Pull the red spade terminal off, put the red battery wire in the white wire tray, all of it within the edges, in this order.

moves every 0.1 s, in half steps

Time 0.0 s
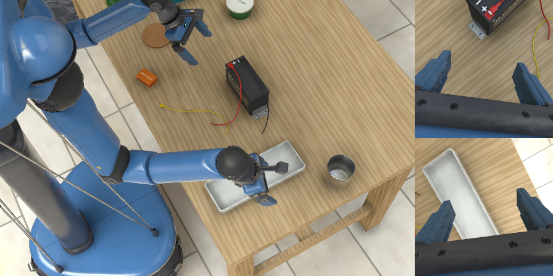C562 R518851406537592516517510402094e422824410 L474851516548587489460511409094e371824509

hold
R499496510500496500500
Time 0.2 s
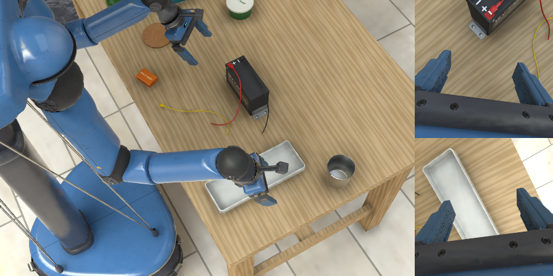C562 R518851406537592516517510402094e422824410 L474851516548587489459511409094e371824509

R497494527500488502500
R495490547502478504500
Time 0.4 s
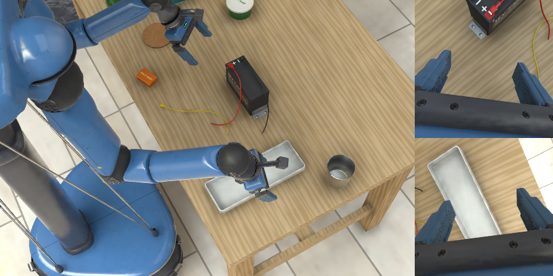C562 R518850410535592519523511403094e423824410 L474851516548587489459511409094e371824509

R493486565505470506500
R494484573504466504500
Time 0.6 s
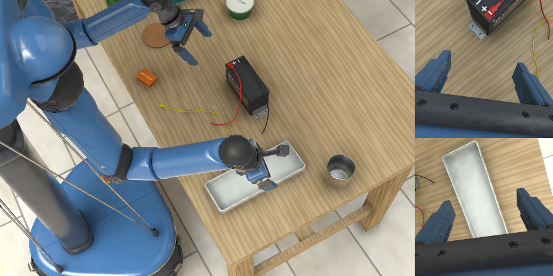C562 R517849417531592524535513407094e424824411 L474851516548587489459511409094e371824509

R492486573506466503500
R493486575508466503500
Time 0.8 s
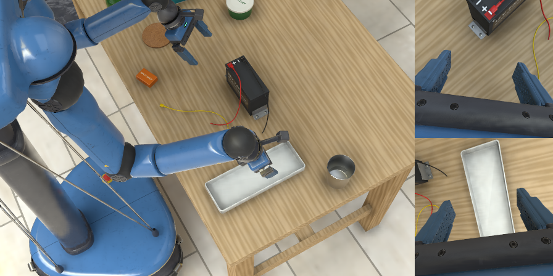C562 R516847426526592530547515413094e426823411 L474851516548587489459511409094e371824509

R493486575508464501500
R490488574508464501500
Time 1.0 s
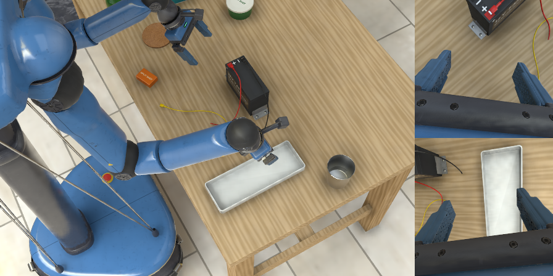C562 R515846432522591534555517419094e428823412 L474851516548587489459511409094e371824509

R490488574510466499500
R492488573512466497500
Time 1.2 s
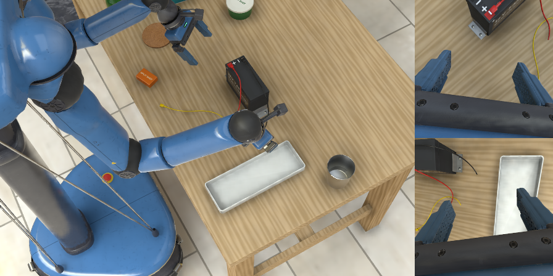C562 R514845441518590540566520427094e430822413 L474851516548587489459511409094e371824509

R490490574512466499500
R490490574512468497500
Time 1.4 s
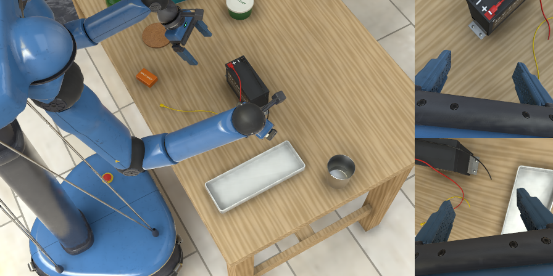C562 R513844449512588546575522438094e432822415 L474851516548587489459511409094e371824509

R492490571513468494490
R490492572513468494500
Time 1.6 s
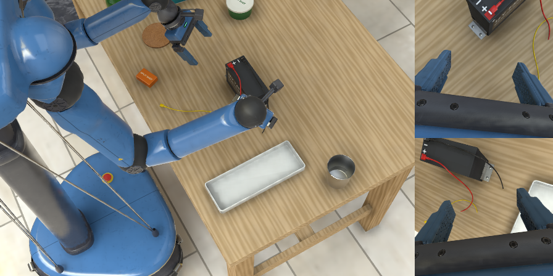C562 R512843457508585551583523449094e434822416 L474851516548587489459511409094e371824509

R490492572513468494500
R490492572515468492500
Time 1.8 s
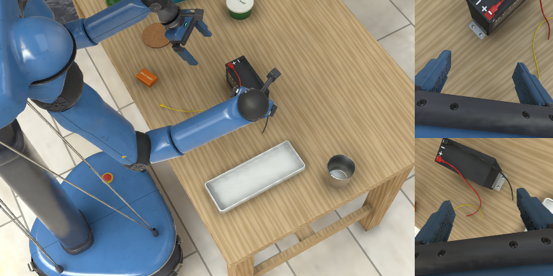C562 R511842467502582558590523464090e435821417 L474851516548587489459511409094e371824509

R490494572517470492500
R490494572517472490500
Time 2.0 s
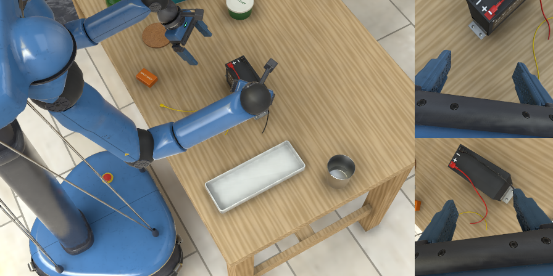C562 R510842473498579561594523473084e437820419 L474851516548587489459511409094e371824509

R490494570517472490500
R490496570519472490500
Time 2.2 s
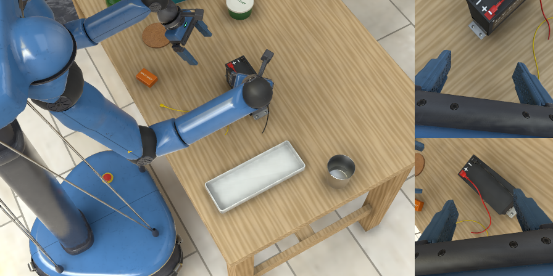C562 R508841483493574567597520488084e438820421 L474851516548587489459511409094e371824509

R490498570519472488500
R492498569521472488500
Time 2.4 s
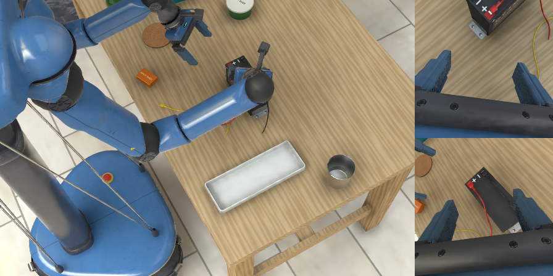C562 R507841491489569571599515500084e440819423 L474851516548587489459511409094e371824509

R492498567521474488500
R491498565520476486500
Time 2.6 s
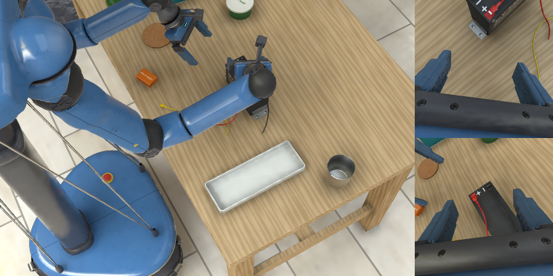C562 R506841499485564575599510512084e442818425 L474851516548587489459511409094e371824509

R489500562520478486500
R492502551517484488500
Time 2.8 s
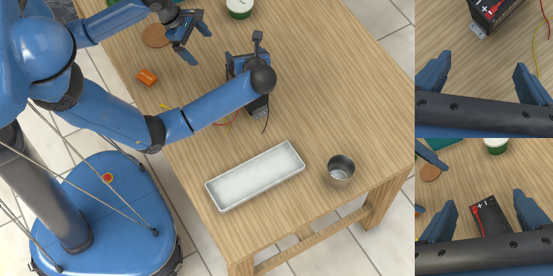C562 R505841506481559579598504520084e443817427 L474851516548587489459511409094e371824509

R496502537511488493500
R498500518507494495500
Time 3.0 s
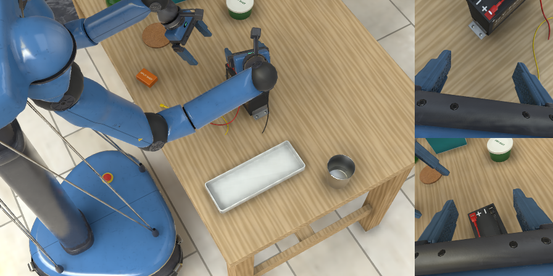C562 R505841509480556580597501524084e444816428 L474851516548587489459511409094e371824509

R499498506
R498500500500500500500
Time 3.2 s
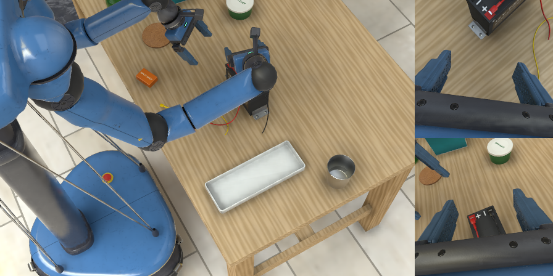C562 R504841509480556580597500524084e444817428 L474851516548587489459511409094e371824509

hold
R500498500500500500460
R494502499500496500460
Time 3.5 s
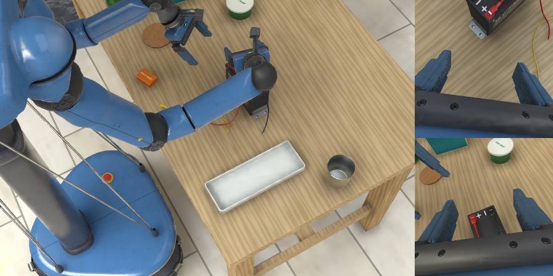C562 R504841509480556580597500524084e444816428 L474851516548587489459511409094e371824509

R484510498500492500460
R473524497500484500500
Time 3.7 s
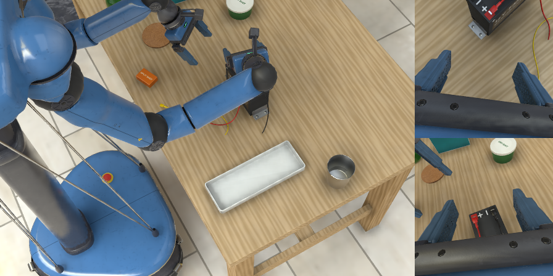C562 R503842509477556580596500527077e444817428 L474851516548587489459511409094e371824509

R463534496500476500460
R465542496500474500460
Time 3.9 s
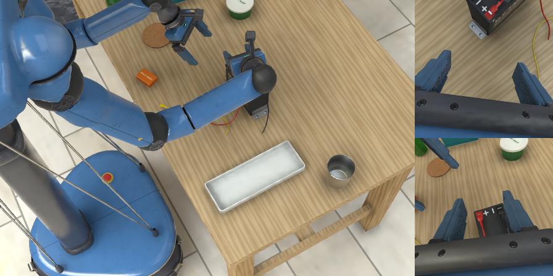C562 R499846509470556577593500536049e444816429 L474851516548587489459511409094e371824509

R475550497500474500471
R486544500500482500500
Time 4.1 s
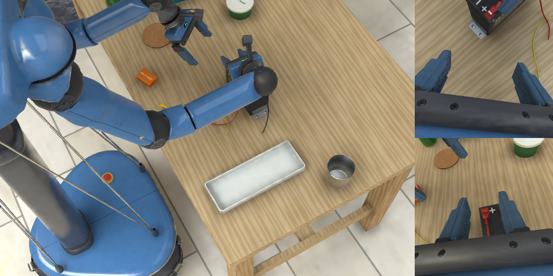C562 R496852508463556574589500545044e446815430 L474851516548587489459511409094e371824509

R494532499
R498520498
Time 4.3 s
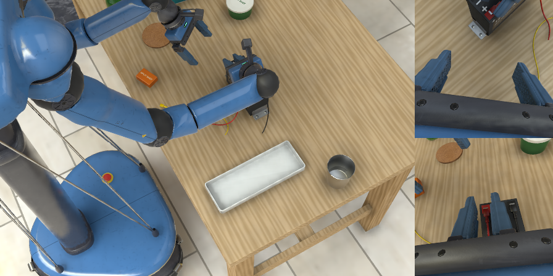C562 R495855508460556573588500548023e447815430 L474851516548587489459511409094e371824509

R500512500
R500508500
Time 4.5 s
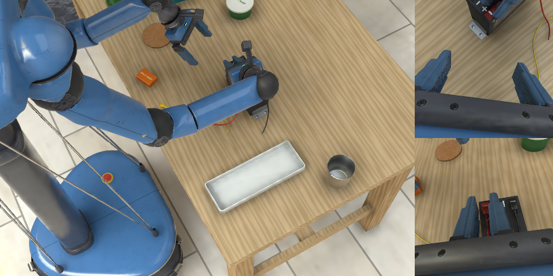C562 R495857508460556573588500548020e447815431 L474851516548587489459511409094e371824509

hold
hold
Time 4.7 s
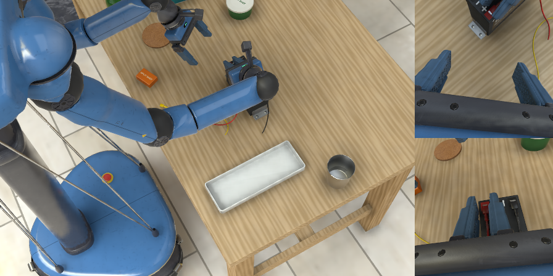C562 R495858508461556573588500548020e447815431 L474851516548587489459511409094e371824509

R500500500500500500480
hold
hold
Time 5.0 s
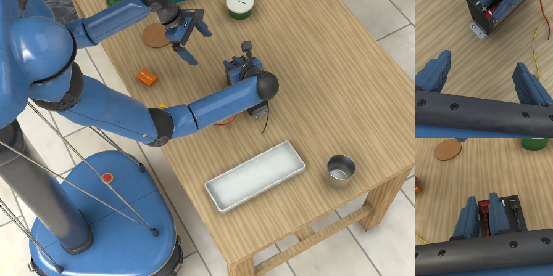C562 R495858508461556573588500548020e447815431 L474851516548587489459511409094e371824509

hold
hold
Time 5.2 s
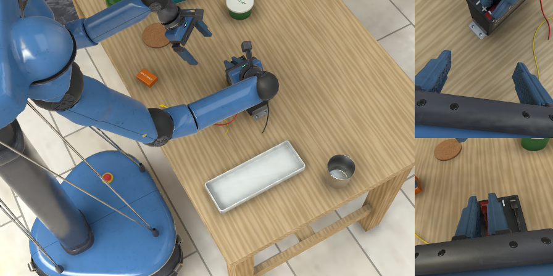C562 R495858508461556573588500548009e447815431 L474851516548587489459511409094e371824509

hold
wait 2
R502498496
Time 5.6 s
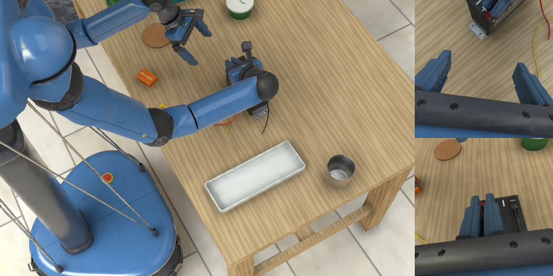C562 R495858508461556573588500548009e447815431 L474851516548587489459511409094e371824509

R503498492
R506498485
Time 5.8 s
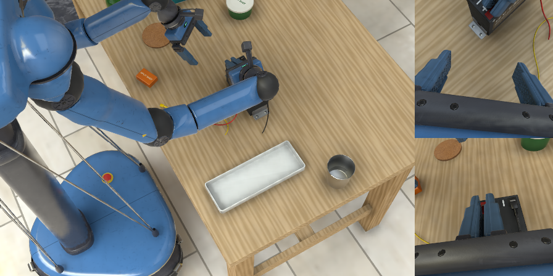C562 R495858508460556573588500548009e447815430 L474851517548587489460511409094e371824509

R512498479
R515498472
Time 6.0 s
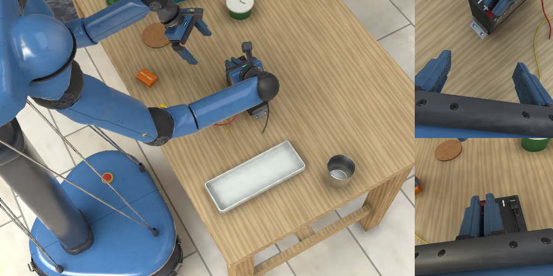C562 R495858508460555573588500548009e447815430 L474851517548587489460511409094e371824509

R518498466
R518498464
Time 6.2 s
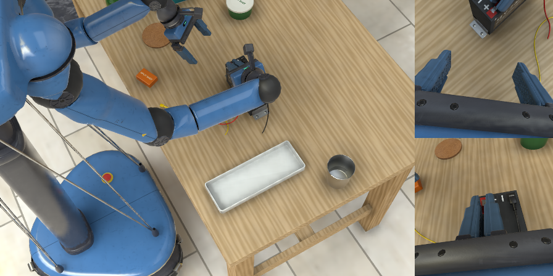C562 R497857505461556573588500548009e448815429 L474851517548587489459511409094e371824509

R512500479
R503500494
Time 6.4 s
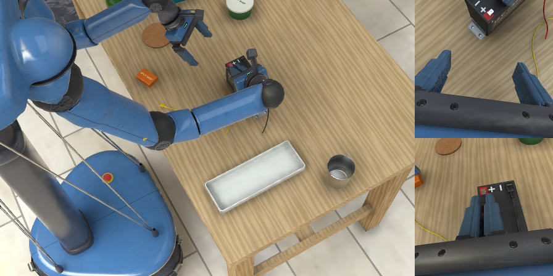C562 R499857501461556573588500547009e449815428 L474851515548587489459511409094e371824509

R498500502
hold
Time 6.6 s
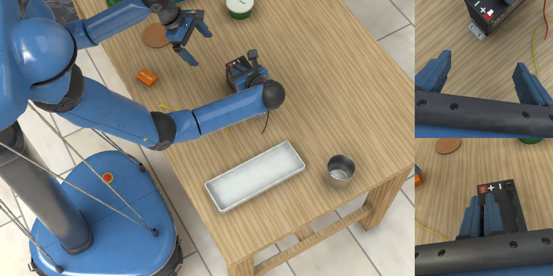C562 R499858501461556573588500547009e449815428 L474851516548587489459511409094e371824509

hold
hold
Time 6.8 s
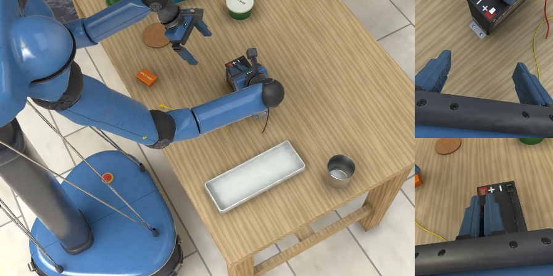C562 R498858502461556573588500548009e449815429 L474851517548587489459511409094e371824509

hold
R502498498
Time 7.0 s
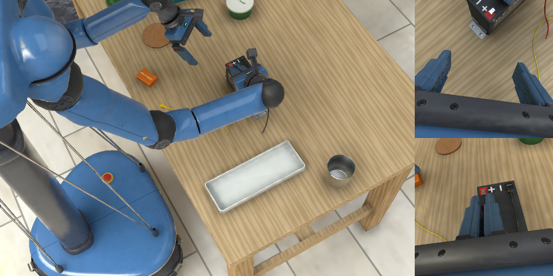C562 R499858502461556573588500548009e449815429 L474851516548587489459511409094e371824509

R502498498
hold
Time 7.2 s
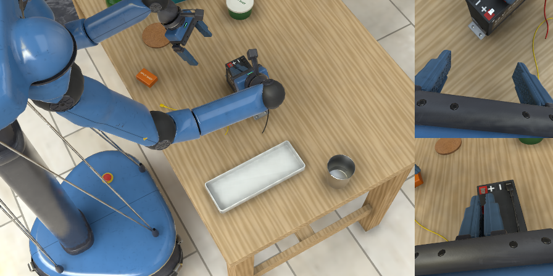C562 R499857501461556573588500548009e449814428 L474851516548587489459511409094e371824509

R498500500
hold
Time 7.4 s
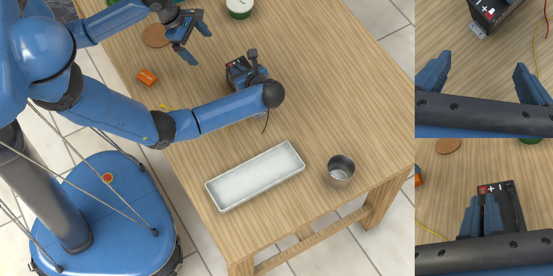C562 R499857502461556573588500548009e449814428 L474851516548587489459511409094e371824509

hold
R500480498
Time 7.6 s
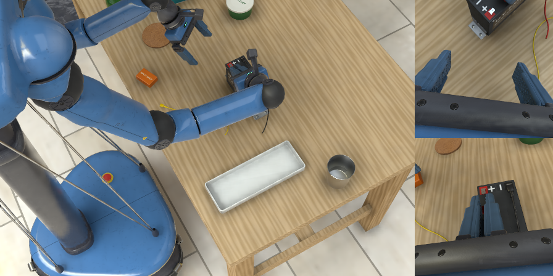C562 R499857502461556573588500548009e449815428 L474851516548587489459511409094e371824509

R501456494
R502434480500504500500
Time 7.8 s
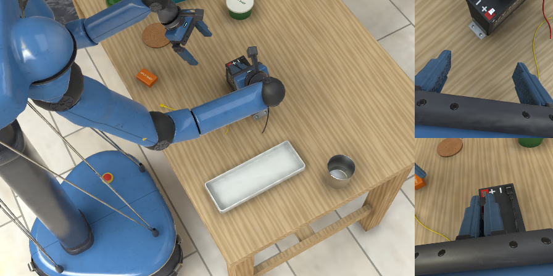C562 R499854501461556573588500547009e448815428 L474851516548587489459511409094e371824509

R500422466500510500500
R502426449500520502500
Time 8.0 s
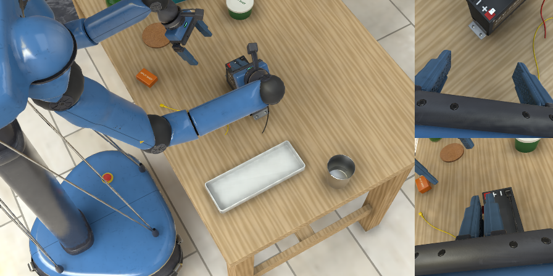C562 R499846498463556574589500545009e445816426 L474851516548587489459511409094e371824509

R503438437500530502500
R504452429502534500500
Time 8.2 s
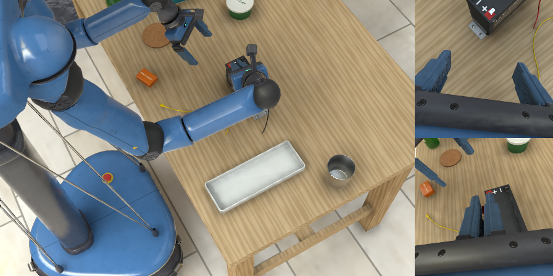C562 R500837490473556578594500533009e441819422 L474851516548587489459511409094e371824509

R506464427502534500500
R505474425500534502500
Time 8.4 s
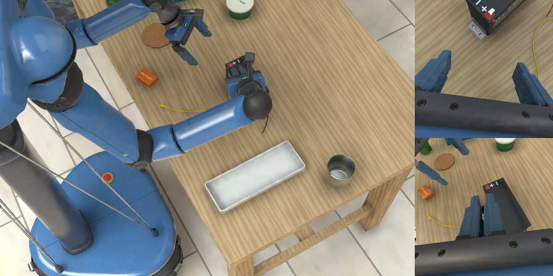C562 R500833482483556581598500520009e435821418 L474851516548587489459511409094e371824509

R507480421500534502500
R506482415500534500500
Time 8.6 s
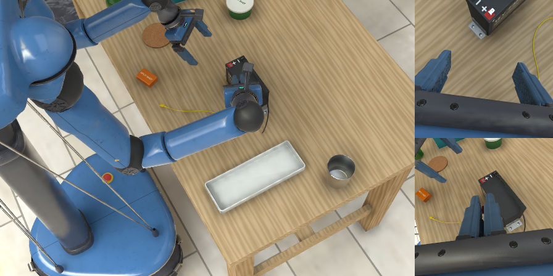C562 R501831476491556582599500511009e429823415 L474851516548587489459511409094e371824509

R508486409500532500500
R507490403500530500500
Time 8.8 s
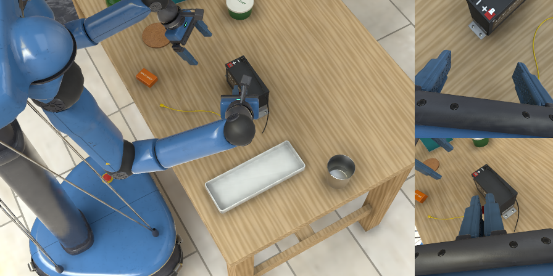C562 R502829463504556583600500495009e424824413 L474851516548587489459511409094e371824509

R507494401500528500500
R507498401500524500500
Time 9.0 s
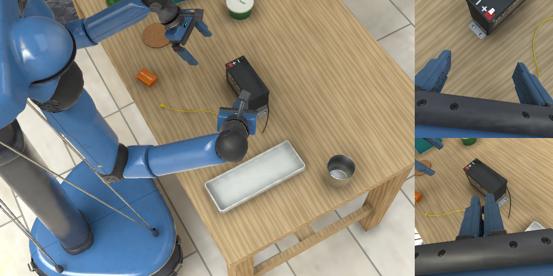C562 R503828455511556582599500486009e421824411 L474851516548587489459511409094e371824509

R505500401498520500500
R505500405498514500500
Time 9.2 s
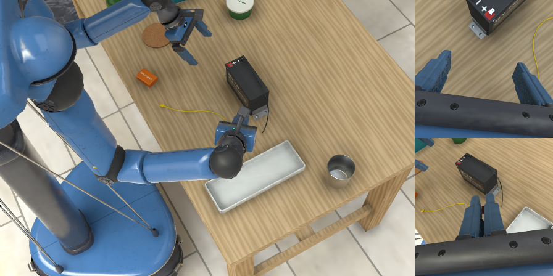C562 R503828444519555581597500478009e419824410 L474851516548587489459511409094e371824509

R504502415500510500500
R504504429500506500500
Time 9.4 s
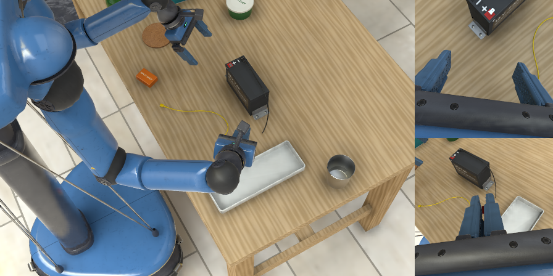C562 R504828431523555580596500472009e420824409 L474851516548587489459511409094e371824509

R503504441
R503502457498502500500
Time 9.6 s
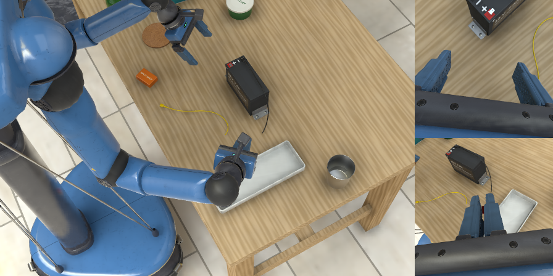C562 R504828424524555580596500471009e421824407 L474851516548587489459511409094e371824509

R501500472
hold
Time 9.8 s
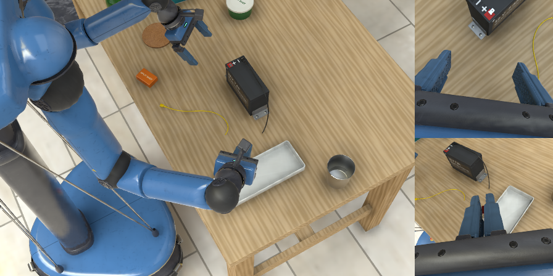C562 R504828421525556579595500470009e422824407 L474851516548587489459511409094e371824509

R500500496
hold
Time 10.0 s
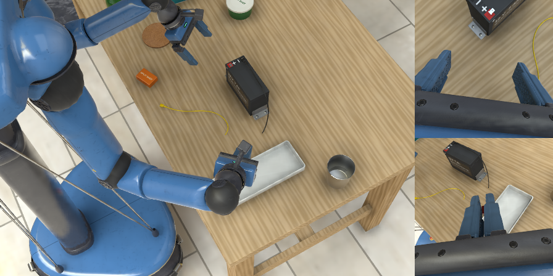C562 R504828421525556579595500470009e422824406 L474851516548587489459511409094e371824509

R500500500
hold
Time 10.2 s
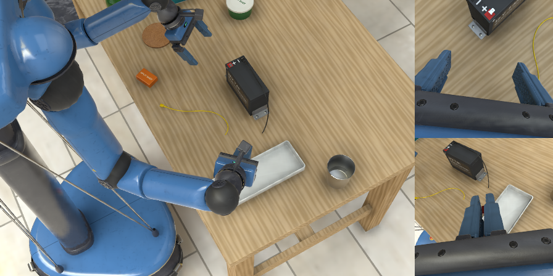C562 R504828421525556579595500470009e422824406 L474851516548587489459511409094e371824509

hold
R498500502
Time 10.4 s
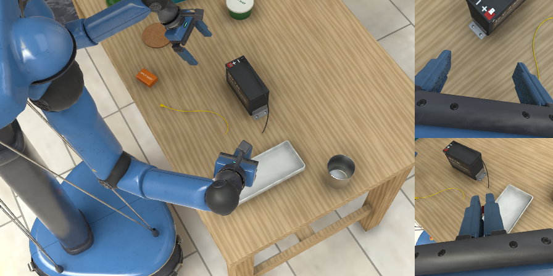C562 R505828421525556579595500470009e422824406 L474851516548587489459511409094e371824509

R498500504
hold
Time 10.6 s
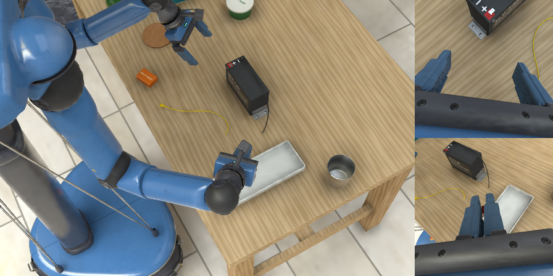C562 R504829421525556579595500470009e422824407 L474851516548587489459511409094e371824509

hold
hold
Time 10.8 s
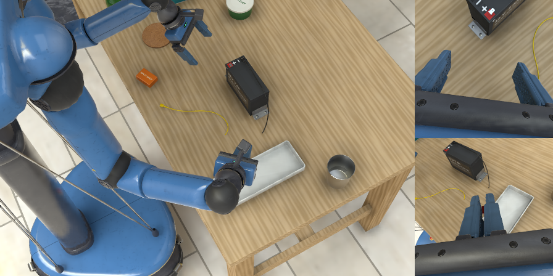C562 R504829421525556579595500470009e422824407 L474851516548587489459511409094e371824509

hold
hold
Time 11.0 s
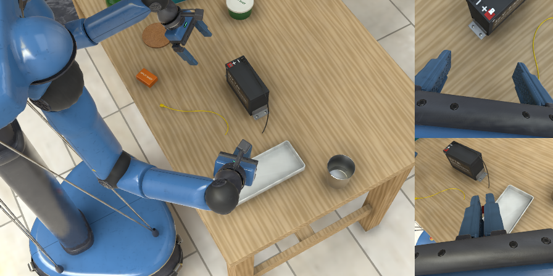C562 R504829421525556579595500470009e422824407 L474851516548587489459511409094e371824509

hold
hold
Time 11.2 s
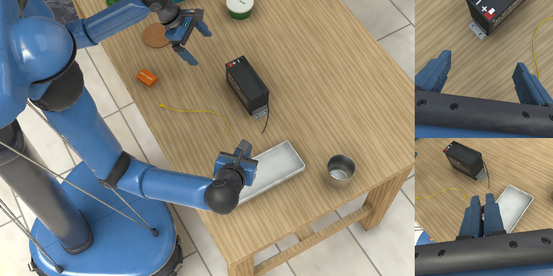C562 R504829421525556579595500470009e422824407 L474851516548587489459511409094e371824509

hold
R502516502
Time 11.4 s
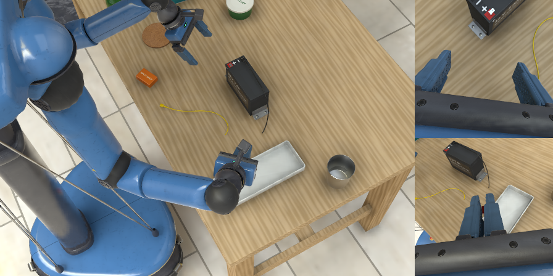C562 R504829421525556579595500470009e422824407 L474851516548587489459511409094e371824509

R505538506
R514558515500496500500
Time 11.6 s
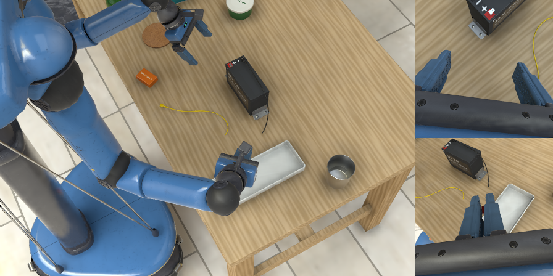C562 R505833422524556579596500470009e421824407 L474851516548587489459511409094e371824509

R525572525498494500500
R534576534498492500500
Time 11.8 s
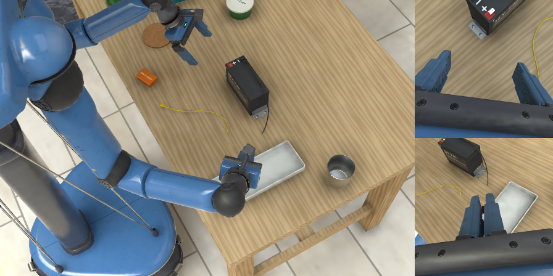C562 R508841425522556580596500473009e422824407 L474851516548587489459511409094e371824509

R541574538496490500500
R545570537496490500500
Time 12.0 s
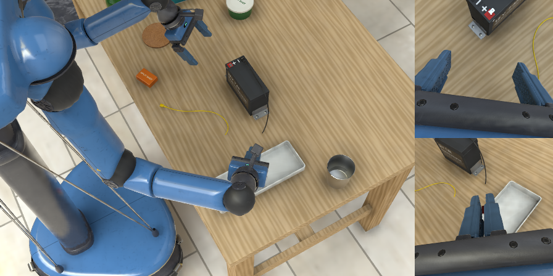C562 R512849429519557580597500477009e426823407 L474851516548587489459511409094e371824509

R547570537498492500500
R546570535498494500500
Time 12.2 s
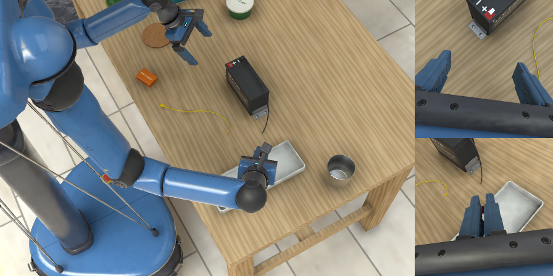C562 R517857433515557580598501481009e431822407 L474851516548587489459511409094e371824509

R544572533498496500500
R539568528498498498500
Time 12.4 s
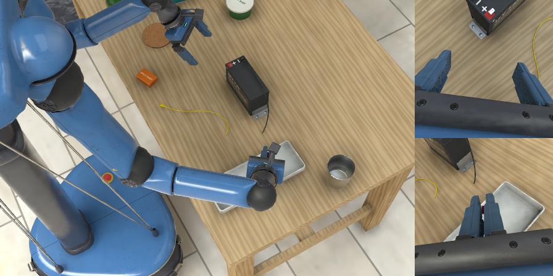C562 R522865437513558581599501483009e437820407 L474851516548587489459511409094e371824509

R535562522498498498500
R528550515
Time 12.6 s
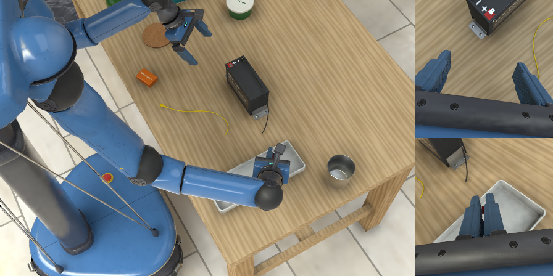C562 R526873440513558581599500484009e442819406 L474851516548587489459511409094e371824509

R521538510
R513528505
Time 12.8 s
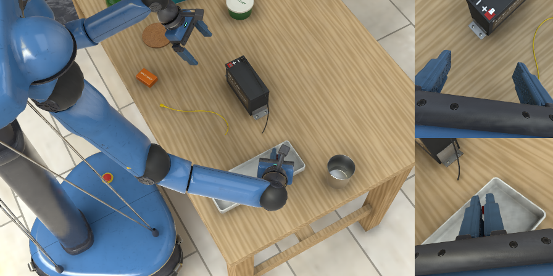C562 R528876441513558580599500484009e446817406 L474851516548587489459511409094e371824509

R506518503
hold
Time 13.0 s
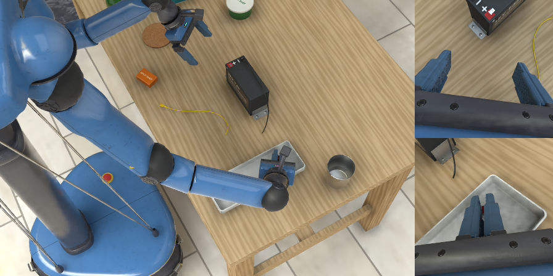C562 R529880442513558580599500484009e448816406 L474851516548587489459511409094e371824509

R502500500
hold
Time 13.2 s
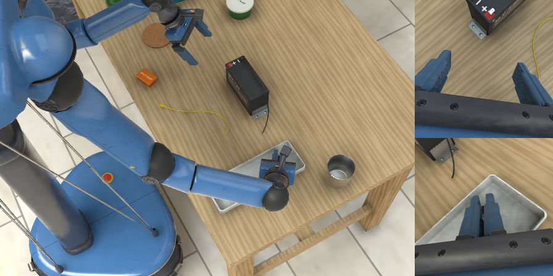C562 R529880442513558580599500484009e448816406 L474851516548587489459511409094e371824509

hold
R500500500500500500512
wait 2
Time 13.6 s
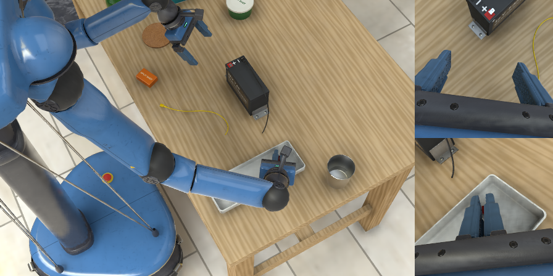C562 R529880442513558580599500484009e448816406 L474851516548587489459511409094e371824509

hold
hold
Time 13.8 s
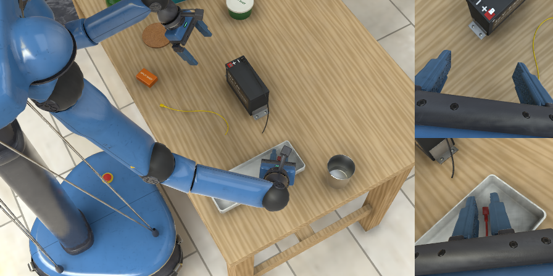C562 R529880442513558580599500484021e448816406 L474851516548587489459511409094e371824509

hold
R500496500
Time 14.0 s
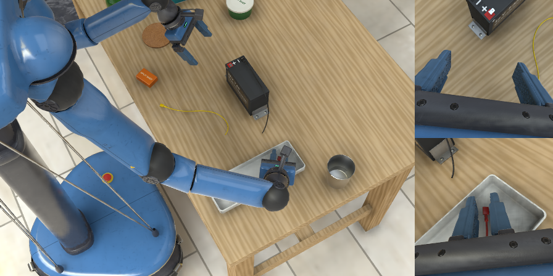C562 R529880442513558580599500484021e448816406 L474851516548587489459511409094e371824509

R500484498
R498468496
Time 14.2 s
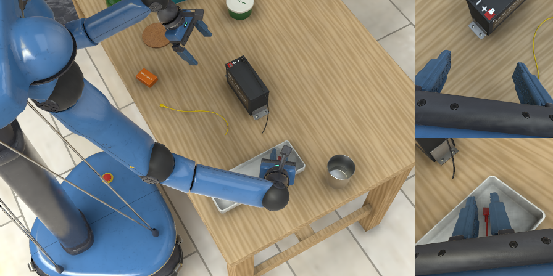C562 R530878441513558580599500484021e448816406 L474851516548587489459511409094e371824509

R497444488
R496426480
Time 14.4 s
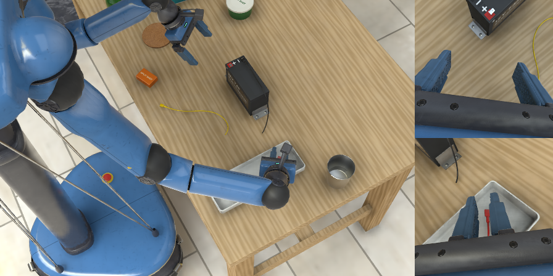C562 R529872440513559580599500484021e445817406 L474851516548587489459511409094e371824509

R495420470
R493422460
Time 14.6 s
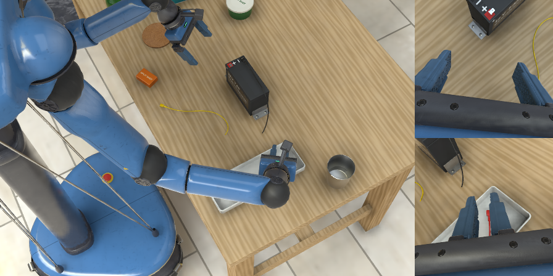C562 R529866438513559580599500484021e443818406 L474851516548587489459511409094e371824509

R491434457
R491446459
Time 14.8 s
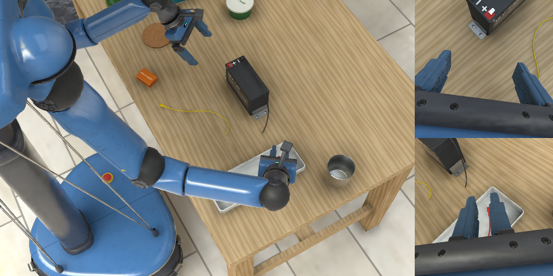C562 R528856432513559580599500484021e442818404 L474851516548587489459511409094e371824509

R494460466
R497474478
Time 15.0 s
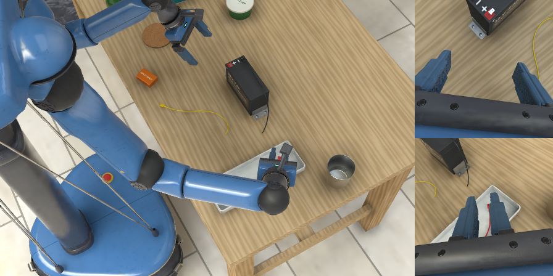C562 R527851428513559580599500484021e442818403 L474851516548587489459511409094e371824509

R499488490
hold
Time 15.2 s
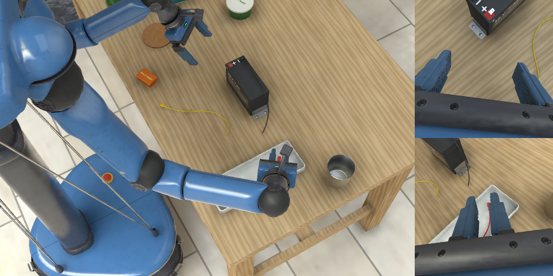C562 R527850427513558580599500484021e443818403 L474851516548587489459511409094e371824509

hold
hold
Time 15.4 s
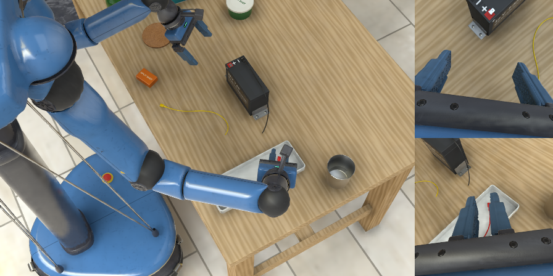C562 R527850427513558580599500484021e443818403 L474851516548587489459511409094e371824509

hold
hold
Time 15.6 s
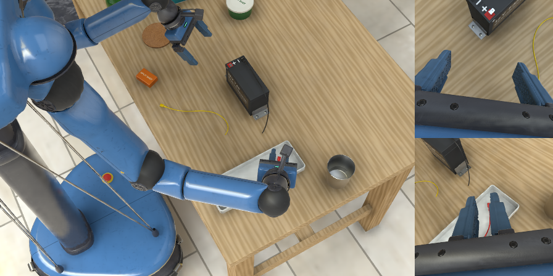C562 R527850427513558580599500484021e443818403 L474851516548587489459511409094e371824509

hold
hold
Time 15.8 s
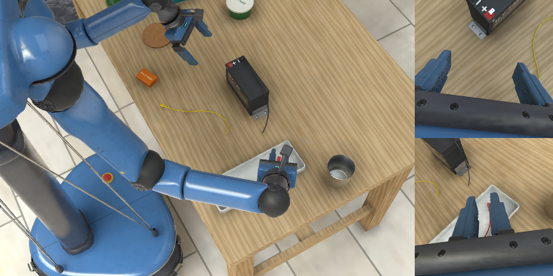C562 R527850427513558580599500484021e443818403 L474851516548587489459511409094e371824509

hold
hold
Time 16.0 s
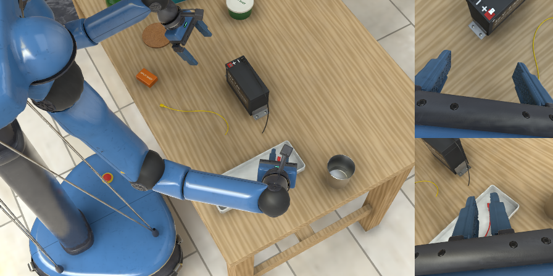C562 R527850427513558580599500484021e443818403 L474851516548587489459511409094e371824509

hold
hold
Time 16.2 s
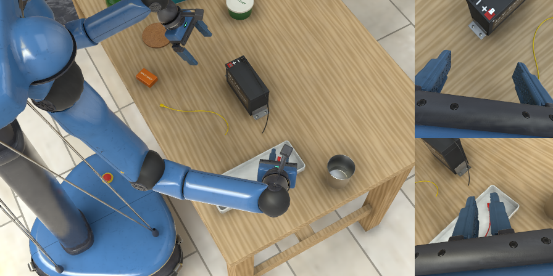C562 R527850427513558580599500484021e443818403 L474851516548587489459511409094e371824509

hold
hold
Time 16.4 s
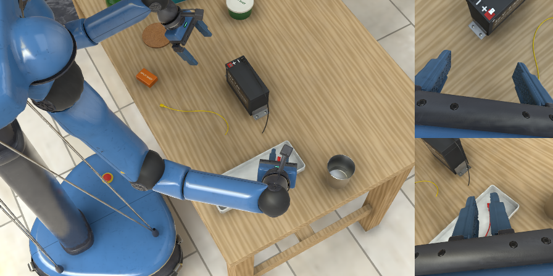C562 R527850427513558580599500484021e443818403 L474851516548587489459511409094e371824509

hold
hold
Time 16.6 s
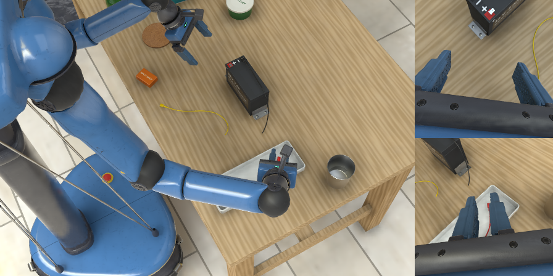C562 R527850427513558580599500484021e443818403 L474851516548587489459511409094e371824509

hold
hold
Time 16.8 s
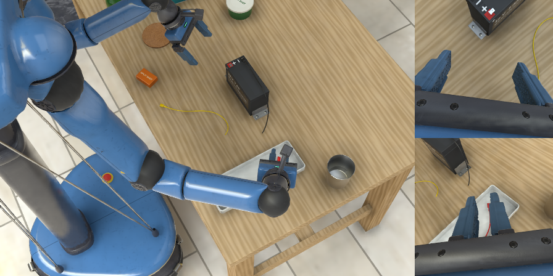C562 R527850427513558580599500484021e443818403 L474851516548587489459511409094e371824509

done
